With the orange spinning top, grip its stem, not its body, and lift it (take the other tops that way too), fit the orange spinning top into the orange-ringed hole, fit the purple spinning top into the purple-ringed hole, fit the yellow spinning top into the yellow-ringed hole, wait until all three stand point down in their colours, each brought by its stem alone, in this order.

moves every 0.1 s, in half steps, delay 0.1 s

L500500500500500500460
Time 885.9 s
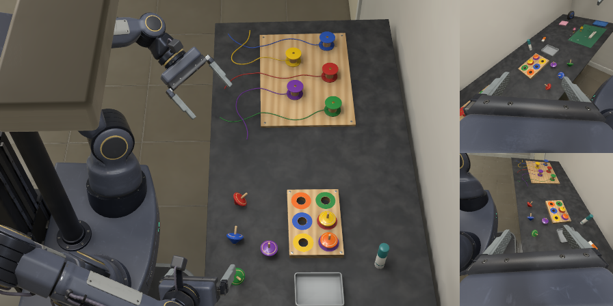C554 R472829415526559576596479483110e389760389 L476821523563552443425523438110e371765526

L512510489499496502460
L532528472498488506460
L549544457499482510500
L560556448498478514500
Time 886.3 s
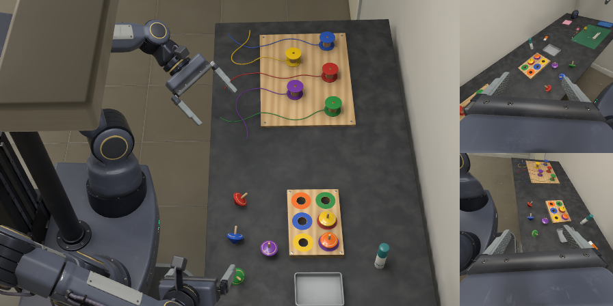C554 R472829415526559576596478483110e390760389 L482827518565555447429519432099e375764528

L563560444498476514460
L566560443498474514460
L566560443498474514460
L566560443498476514500
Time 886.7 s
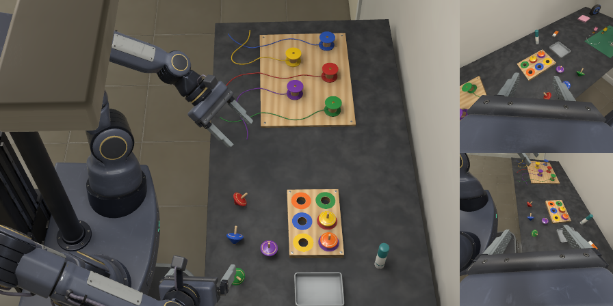C554 R472829415526559576596478483110e390760389 L496840506567561458441511420070e392760537

L552548453497480510500
L532528470498486506500
L515514486499492502500
L511510491499494502500
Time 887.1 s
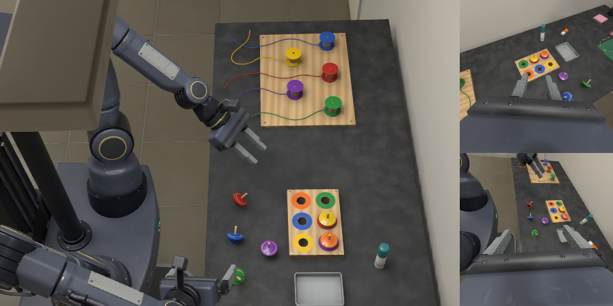C554 R473829415526559576596479483110e390760389 L504848499568564464449507414030e408760542

L512510487499496502500
L513510485499496504500
L513510485499494504500e528498490
L512510487e526494479
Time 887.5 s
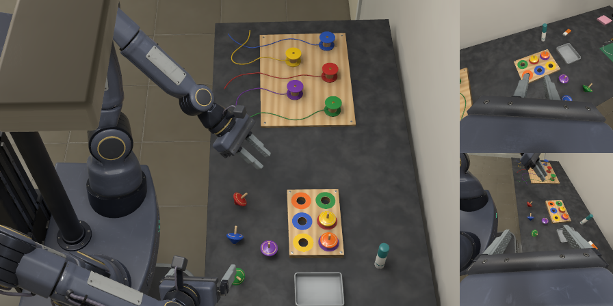C554 R473829415526559576596479483110e390760389 L507850496568565466452505413030e414761543

L515510486501494503500e529494473
L524520478501490504500e547492462
L541536462500484508500
L555552450498480512500
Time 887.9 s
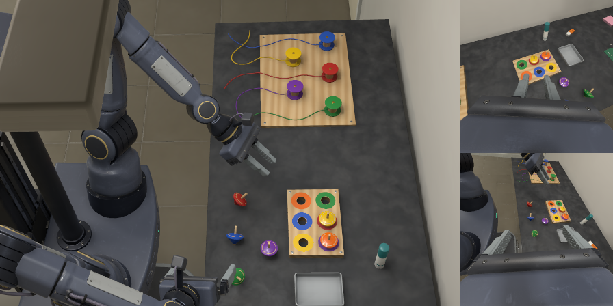C554 R472829415526559576596478483110e390760389 L512855491567568471458503409030e425760535

L564560442499484510500
L565560439498490506500
R497498501 L563558440
L561554439
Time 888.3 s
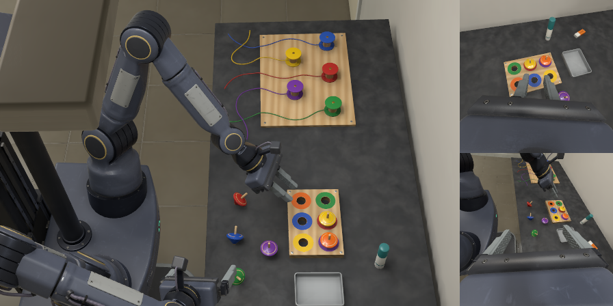C554 R473829415526559576596479483110e389760389 L527868479566571476465500406030e447765521

L561554439
L556548446
L545538457
L530526472
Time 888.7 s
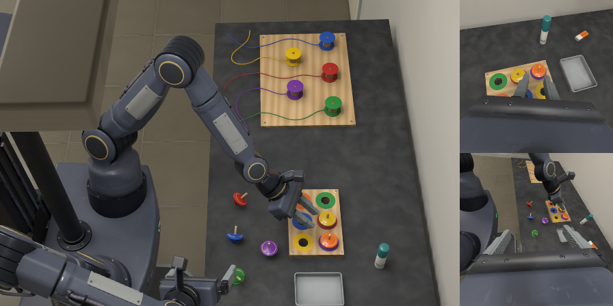C554 R473829414526559576596479483110e389760389 L539879467566571476465500406030e462775511

L515512486
hold
hold
hold
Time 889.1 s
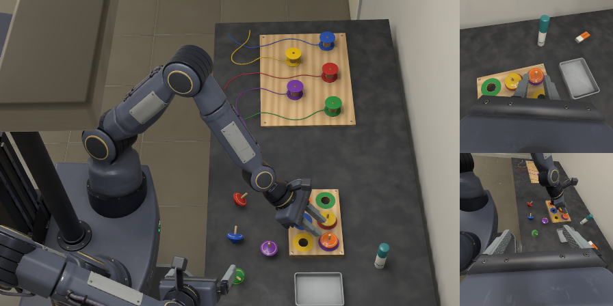C554 R473829415526559576596479483110e389760389 L541881465566571476465500406030e465777509

hold
hold
L496496501
hold
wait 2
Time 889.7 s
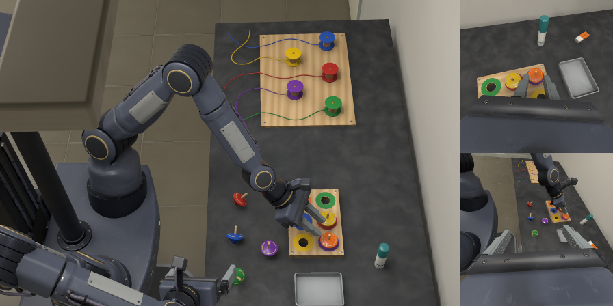C554 R473829414526559576596479483110e389760389 L541880465566571476465500406030e464777509

L514516496500498500500
L528530492
L528534490
L523526493
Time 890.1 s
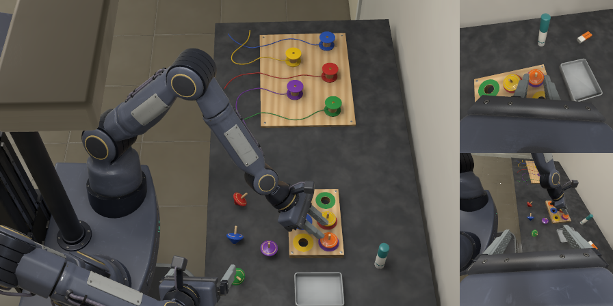C554 R473829414526559576596479483110e389760389 L545885464566571476466500406030e469781507

L516520497
L511512497
L505506497
L500500500
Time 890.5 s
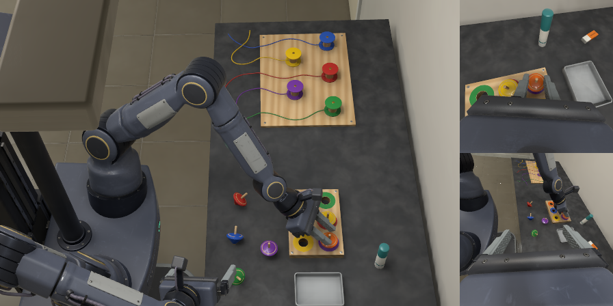C554 R473829415526559576596479483110e389760389 L548889463566571476466500406030e472785506

hold
hold
L497498501500500500470
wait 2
L499500502
hold
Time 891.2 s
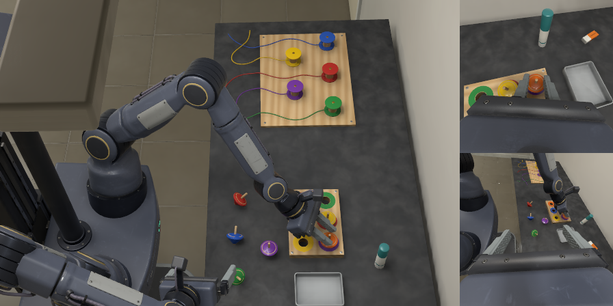C554 R473829414526559576596479483110e389760389 L548889463566571476466500406015e472785506

hold
hold
hold
L497494501
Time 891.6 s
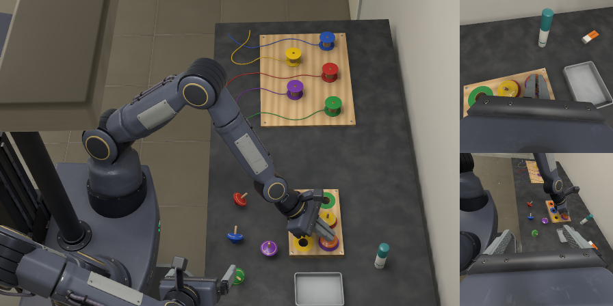C554 R473829414526559576596479483110e389760389 L548889463566571476466500406004e472785506

L497474501
L496450505
L490432518
L483430534
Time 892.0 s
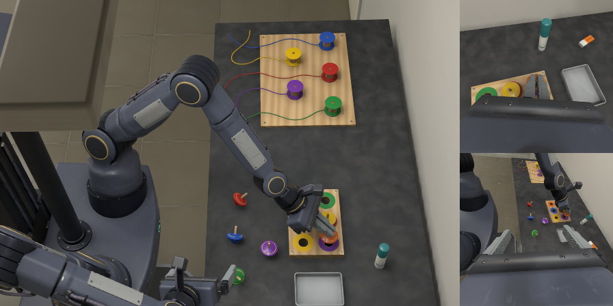C554 R473829414526559576596479483110e389760389 L547880464566571476466500406004e466778505

L474446557500498500500
L464470577
L459492586500498500500e480484586
L459508584500498500500
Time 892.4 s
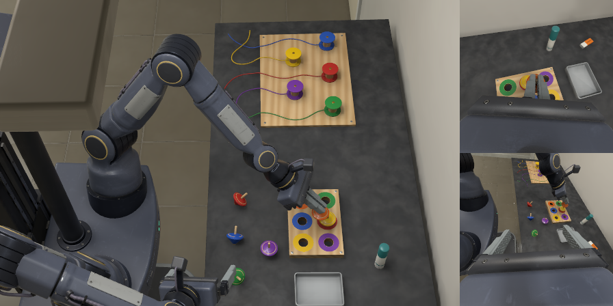C554 R473829415526559576596479483110e389760389 L540873479566571477467500406004e457771518

L464522577500498500500
L468532570
L475532553
L484526533
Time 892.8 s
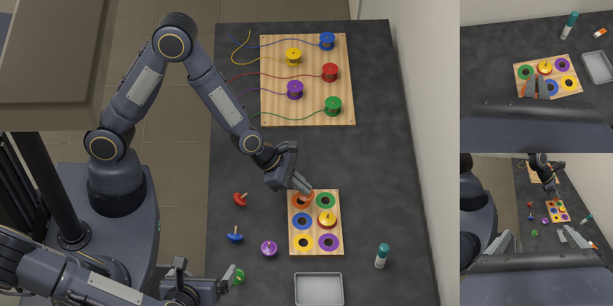C554 R473829415526559576596479483110e389760389 L534878493567571478468500405004e457774535

L489516515
hold
hold
hold
L497514501
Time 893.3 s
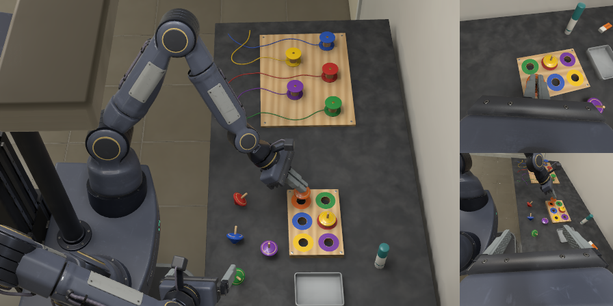C554 R473829415526559576596479483110e389760389 L533881495566571478468500405004e458776538

L497530501
L497534501
L498526499
L497518501
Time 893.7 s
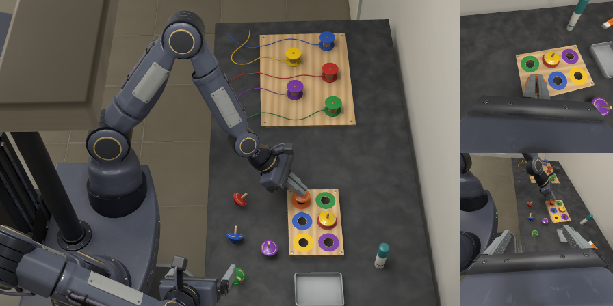C554 R473829415526559576596479483110e389760389 L533887495566571478468500405004e463780540

L497512501
hold
hold
hold
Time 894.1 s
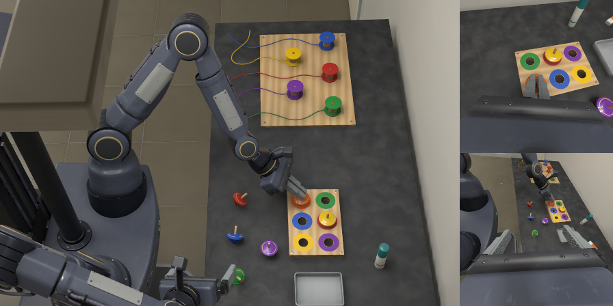C554 R473829415526559576596479483110e389760389 L532889495566571477468500405004e464782541

L499500502500500500526
hold
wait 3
L498498499
hold
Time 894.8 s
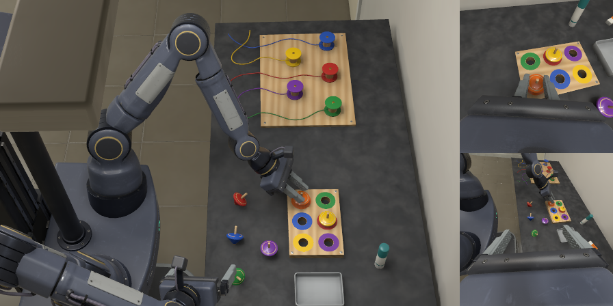C554 R473829415526559576596479483110e389760389 L533889495566571478468500405030e464782541

hold
L496484499
L493462496
L479452481
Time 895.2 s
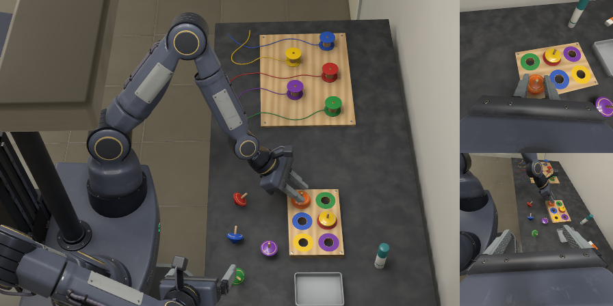C554 R473829415526559576596479483110e389760389 L532886495567571478468500405030e462779540

L457456455
L442472438
L434488429
L432502429e501488444
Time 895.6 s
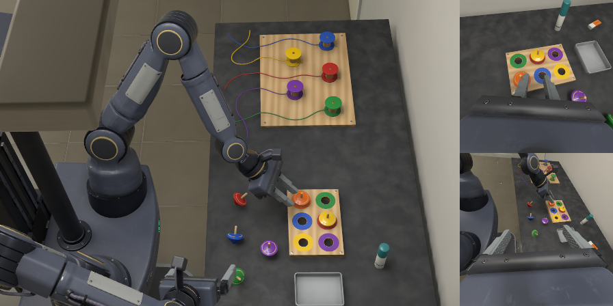C554 R473829415526559576596479483110e389760389 L521879483567571478468500405030e456772531

L433508427e506494441
L435510432e511500445
L435510434501500503500e513502445
L446508444e510504449
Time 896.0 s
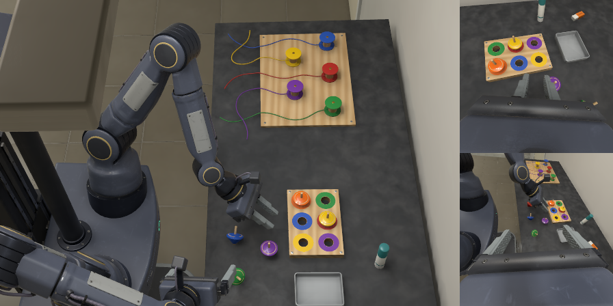C554 R473829415526559576596479483110e389760389 L508881468566572478468500405030e458772519

L459508456
L473504473
L487500490
hold
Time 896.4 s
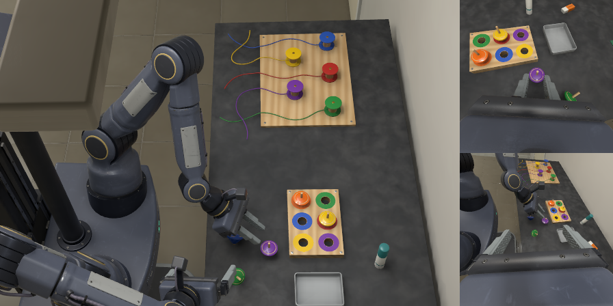C554 R473829414526559576596479483110e389760389 L502883462566572478468500405030e459772513

hold
hold
L514514496
L526528489
L528532490
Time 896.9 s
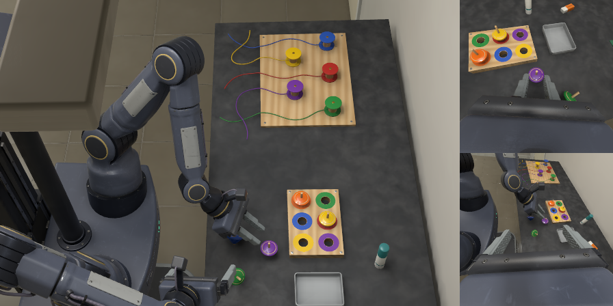C554 R472829415526559576596479483110e389760389 L504885461566572478468500405030e463775512

L523526493
L516518497
L511512497
L505506497
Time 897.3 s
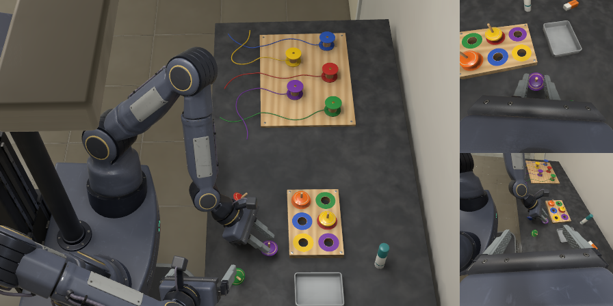C554 R473829414526559576596479483110e389760389 L509890459566572478468500405030e467779510

hold
hold
L497498501
L497498501500500500470
hold
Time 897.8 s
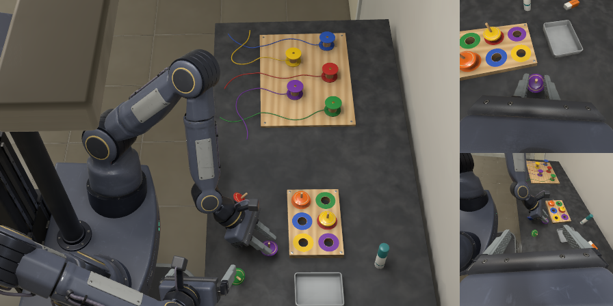C554 R473829414526559576596479483110e389760389 L509891459566572478468500405030e468780510

hold
hold
hold
hold
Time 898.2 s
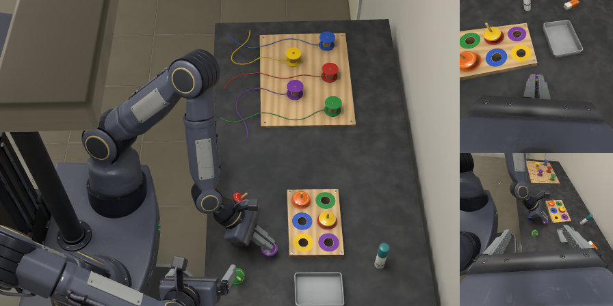C554 R473829414526559576596479483110e389760389 L509891459566572478468500405005e468780510

L499494502
L499474502
L504450501
L520432502
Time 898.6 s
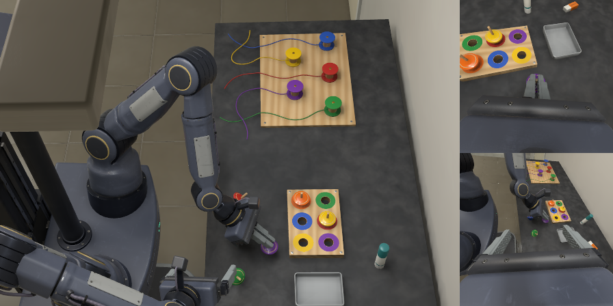C554 R473829414526559576596479483110e389760389 L510885459566572478468500405005e463776511

L542430505498502499500
L567446508
L585470510
L595490511
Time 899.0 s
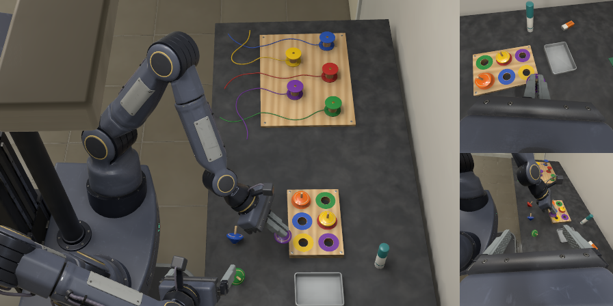C554 R473829415526559576596479483110e390760389 L523875460565572477467500406005e457771514

L593504510501502498500e527522481
L591516511
L579522508
L560524508
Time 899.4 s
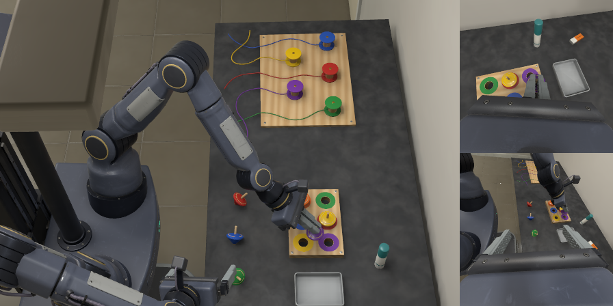C554 R473829414526559576596479483110e389760389 L543878462566572477466500406005e464777510

L541522504500502500500
L520514504
hold
L497498501
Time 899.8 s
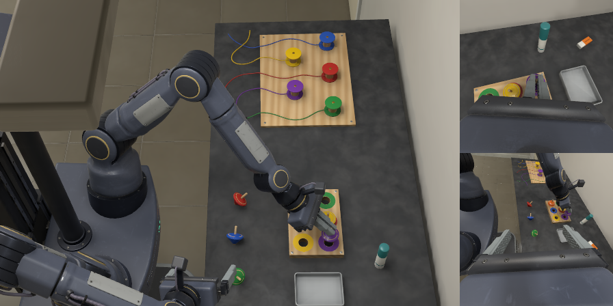C554 R473829415526559576596479483110e389760389 L548881463565572476466500406005e468780509

hold
L499502502
L497514501
L498528499
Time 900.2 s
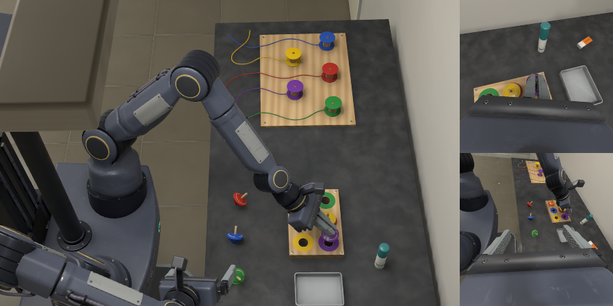C554 R473829414526559576596479483110e389760389 L548882463565572476466500406005e469781510

L498532499498500499500
L499526502
L499518502
L498512499
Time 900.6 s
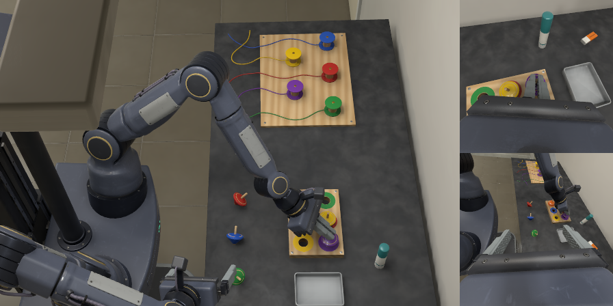C554 R473829415526559576596479483110e389760389 L548888463565572476466500406005e474786513

L497506501
hold
hold
L497500501500500500525
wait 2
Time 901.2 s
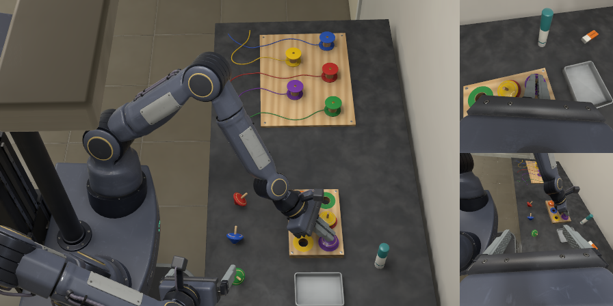C554 R473829414526559576596479483110e389760389 L548889463566571476465500406005e475787514

hold
hold
hold
hold
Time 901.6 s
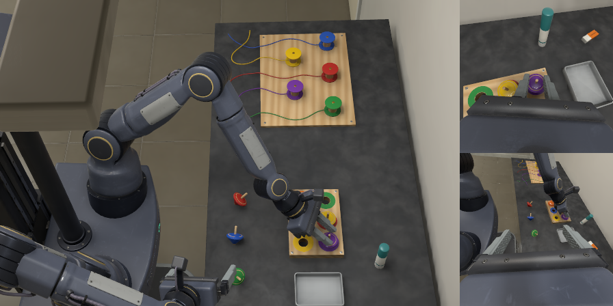C554 R473829415526559576596479483110e389760389 L548889463565572476466500406030e475787514

hold
L499486502
L498464506
L492452520
L481456547500504500500
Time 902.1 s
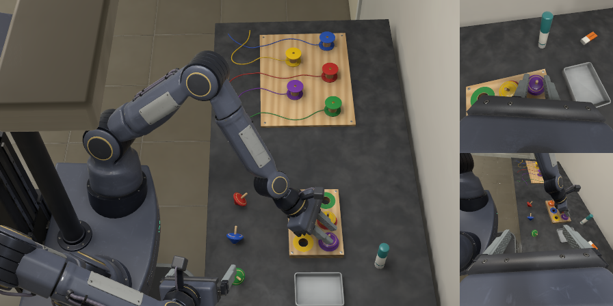C554 R473829414526559576596479483110e389760389 L548884463566571476465500406030e470783514

L475472566501506498500
L474490571501508498500
L477502562500506500500
L483506549500506500500
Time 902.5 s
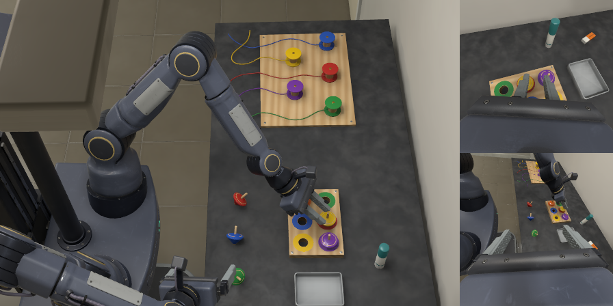C554 R473829415526559576596479483110e389760389 L543880477565571473461500408030e466780529

L488504532
L493502515
hold
hold
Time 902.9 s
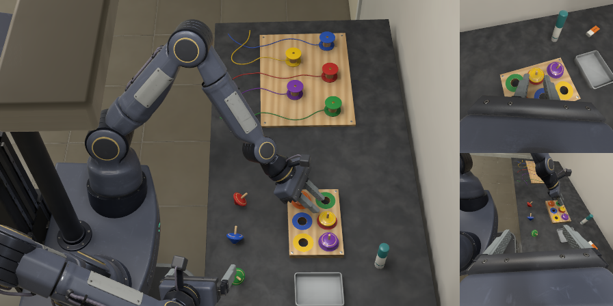C554 R473829415526559576596479483110e389760389 L541881482564571472459500409030e465780534

hold
hold
L513514493
L525528487
L527532487
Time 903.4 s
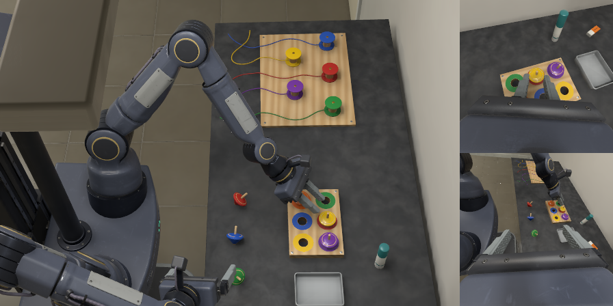C554 R472829415526559576596479483110e389760389 L543883481564571472460500409030e468783533

L522524490
L517518493
L510512495
L505504497
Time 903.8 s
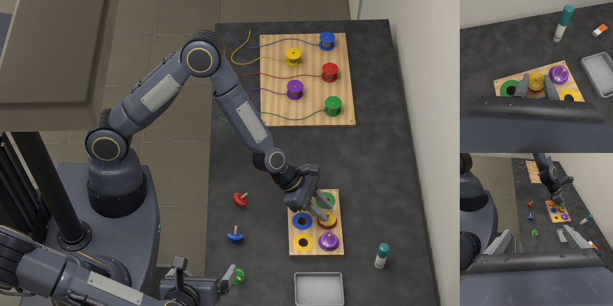C554 R473829415526559576596479483110e389760389 L548888479564571472460500409030e473788531

hold
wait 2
L497500501500500500470
hold
hold
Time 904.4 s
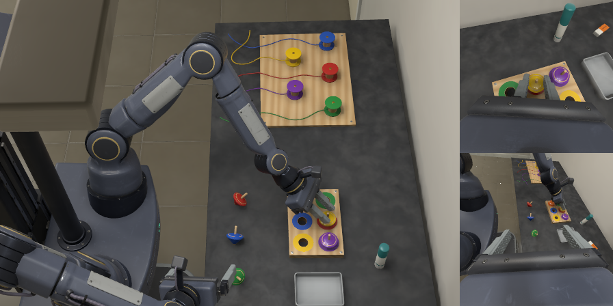C554 R473829415526559576596479483110e389760389 L548889479564571472460500409030e473788531

hold
hold
hold
L498486499
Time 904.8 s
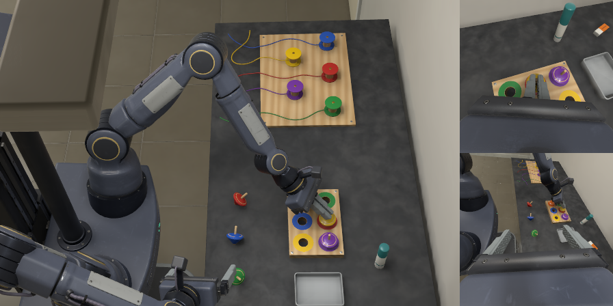C554 R473829415526559576596479483110e389760389 L548889479564571472460500409004e473788531

L498462499
L493440496
L483426488500498500500
L468434473
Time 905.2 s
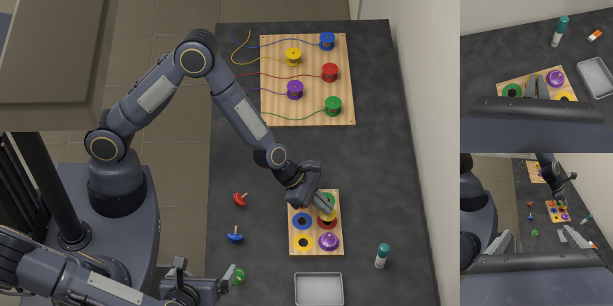C554 R473829415526559576596479483110e389760389 L547878478564571472460500408004e466779525

L449458455498498499500
L439492446e486484479
L444522451501498498500e510506488
L454534459501498498500e525520493
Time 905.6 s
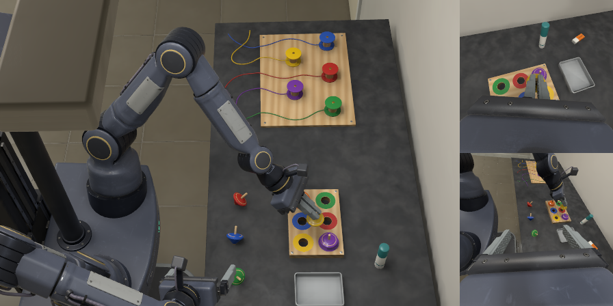C554 R473829415526559576596479483110e389760389 L536875467565571472461500408004e461774519

L468536473
L480526483
hold
hold
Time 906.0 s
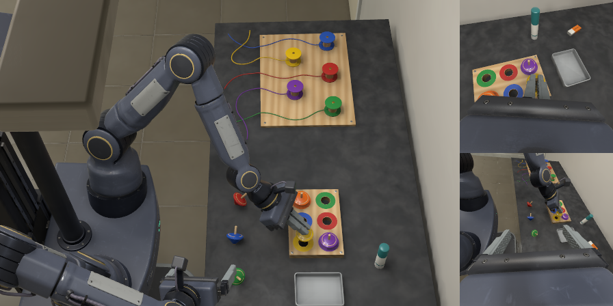C554 R473829415526559576596479483110e389760389 L532881463566570473462500408004e466778519

hold
L497516501
L497530501
L499534502
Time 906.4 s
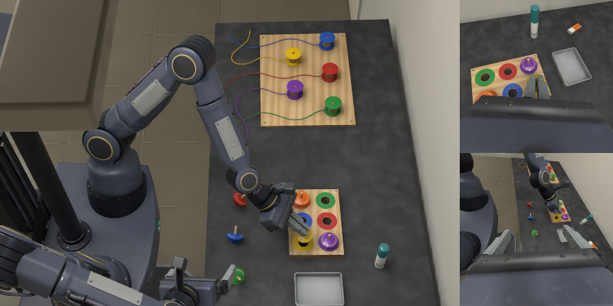C554 R473829414526559576596479483110e389760389 L531884463566570473462500408004e468780520

L500526500
L497518501
L497512501
hold
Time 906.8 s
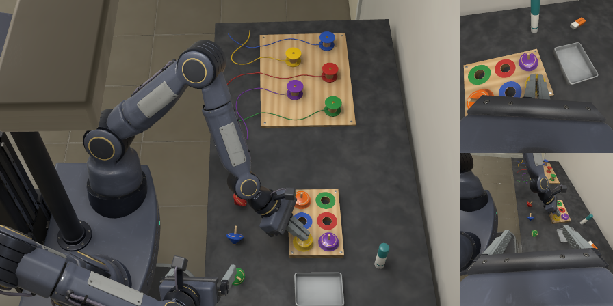C554 R473829415526559576596479483110e389760389 L531889463566570473462500408004e472784520

hold
hold
L499498502500500500540
hold
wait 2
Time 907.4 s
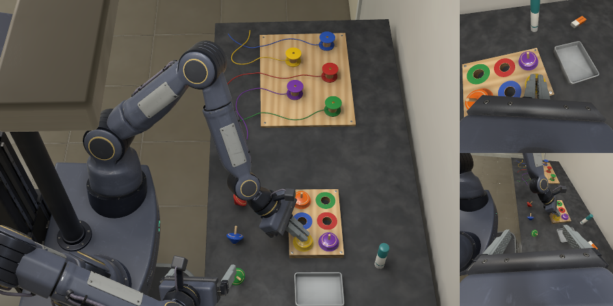C554 R473829415526559576596479483110e389760389 L532889463566571473462500408014e472784520

hold
hold
hold
hold
L496486501
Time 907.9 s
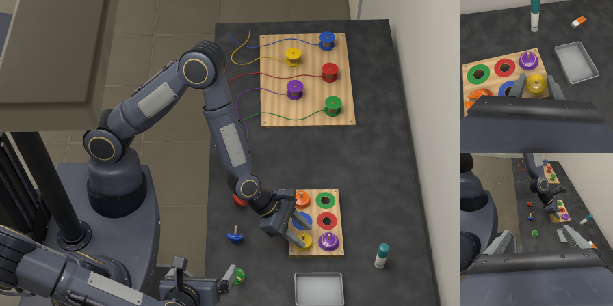C554 R473829415526559576596479483110e389760389 L532889463566570473462500408044e472784520

L493464502
L488442505
L478426510
L467420513
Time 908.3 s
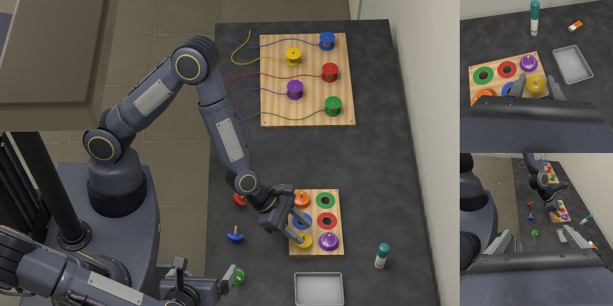C554 R473829415526559576596479483110e389760389 L530880464566570473462500408044e463776521

L459420519
L459430519
L464444516
L476464509
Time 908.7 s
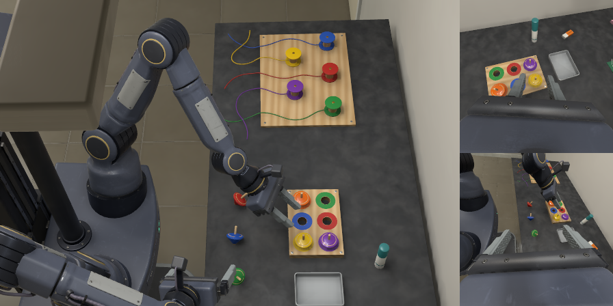C554 R472829415526559576596479483110e389760389 L522864467566570473462500408044e446765523

L488484505
hold
hold
hold
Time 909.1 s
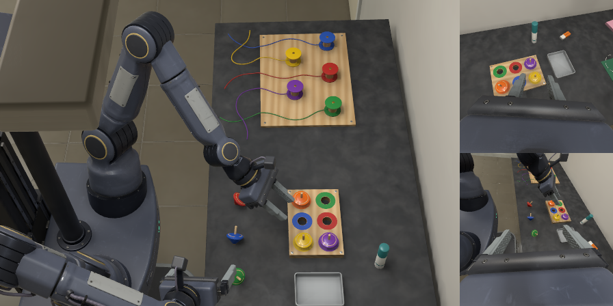C554 R473829415526559576596479483110e390760389 L520861468566570473462500408044e444764523

hold
hold
hold
hold
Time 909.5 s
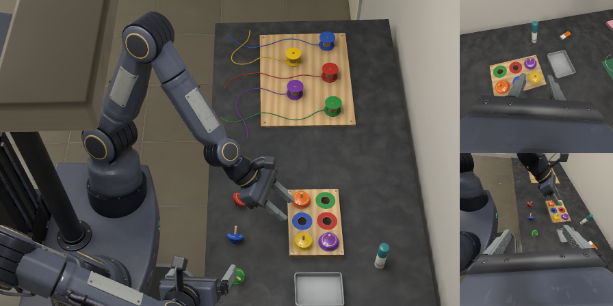C554 R473829415526559576596479483110e389760389 L520861468566570473462500408044e444764523

hold
hold
hold
hold
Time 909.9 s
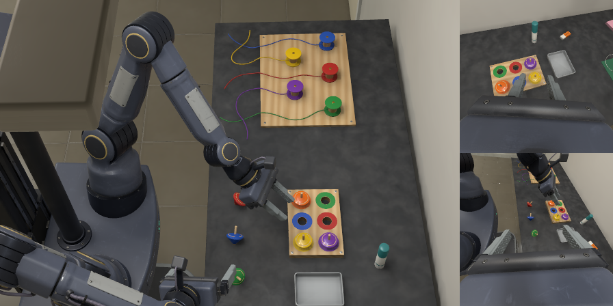C554 R473829415526559576596479483110e389760389 L520861468566570473462500408044e444764523

hold
hold
hold
hold
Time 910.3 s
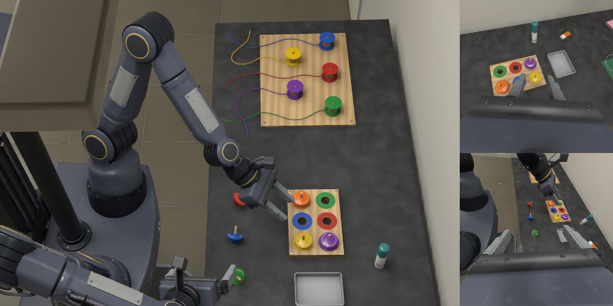C554 R473829415526559576596479483110e389760389 L520861468566570473462500408044e444764523

hold
hold
hold
hold
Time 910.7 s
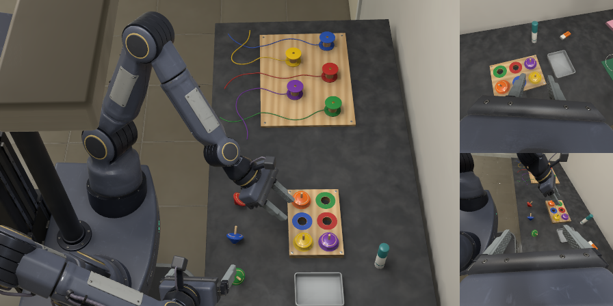C554 R473829415526559576596479483110e389760389 L520861468566570473462500408044e444764523

hold
hold
hold
hold
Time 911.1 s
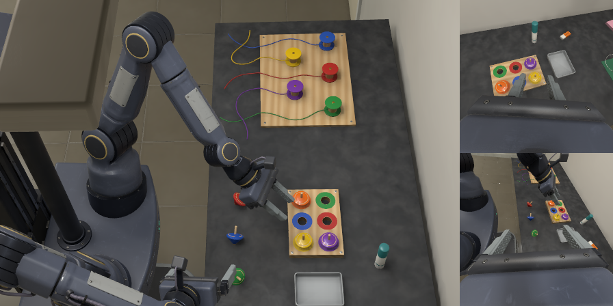C554 R473829415526559576596479483110e389760389 L520861468566570473462500408044e444764523

hold
hold
hold
hold
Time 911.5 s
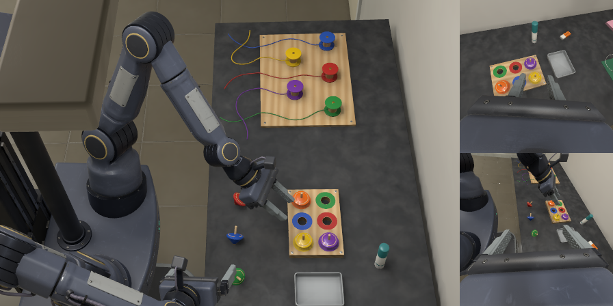C554 R473829415526559576596479483110e389760389 L520861468566570473462500408044e444764523

done
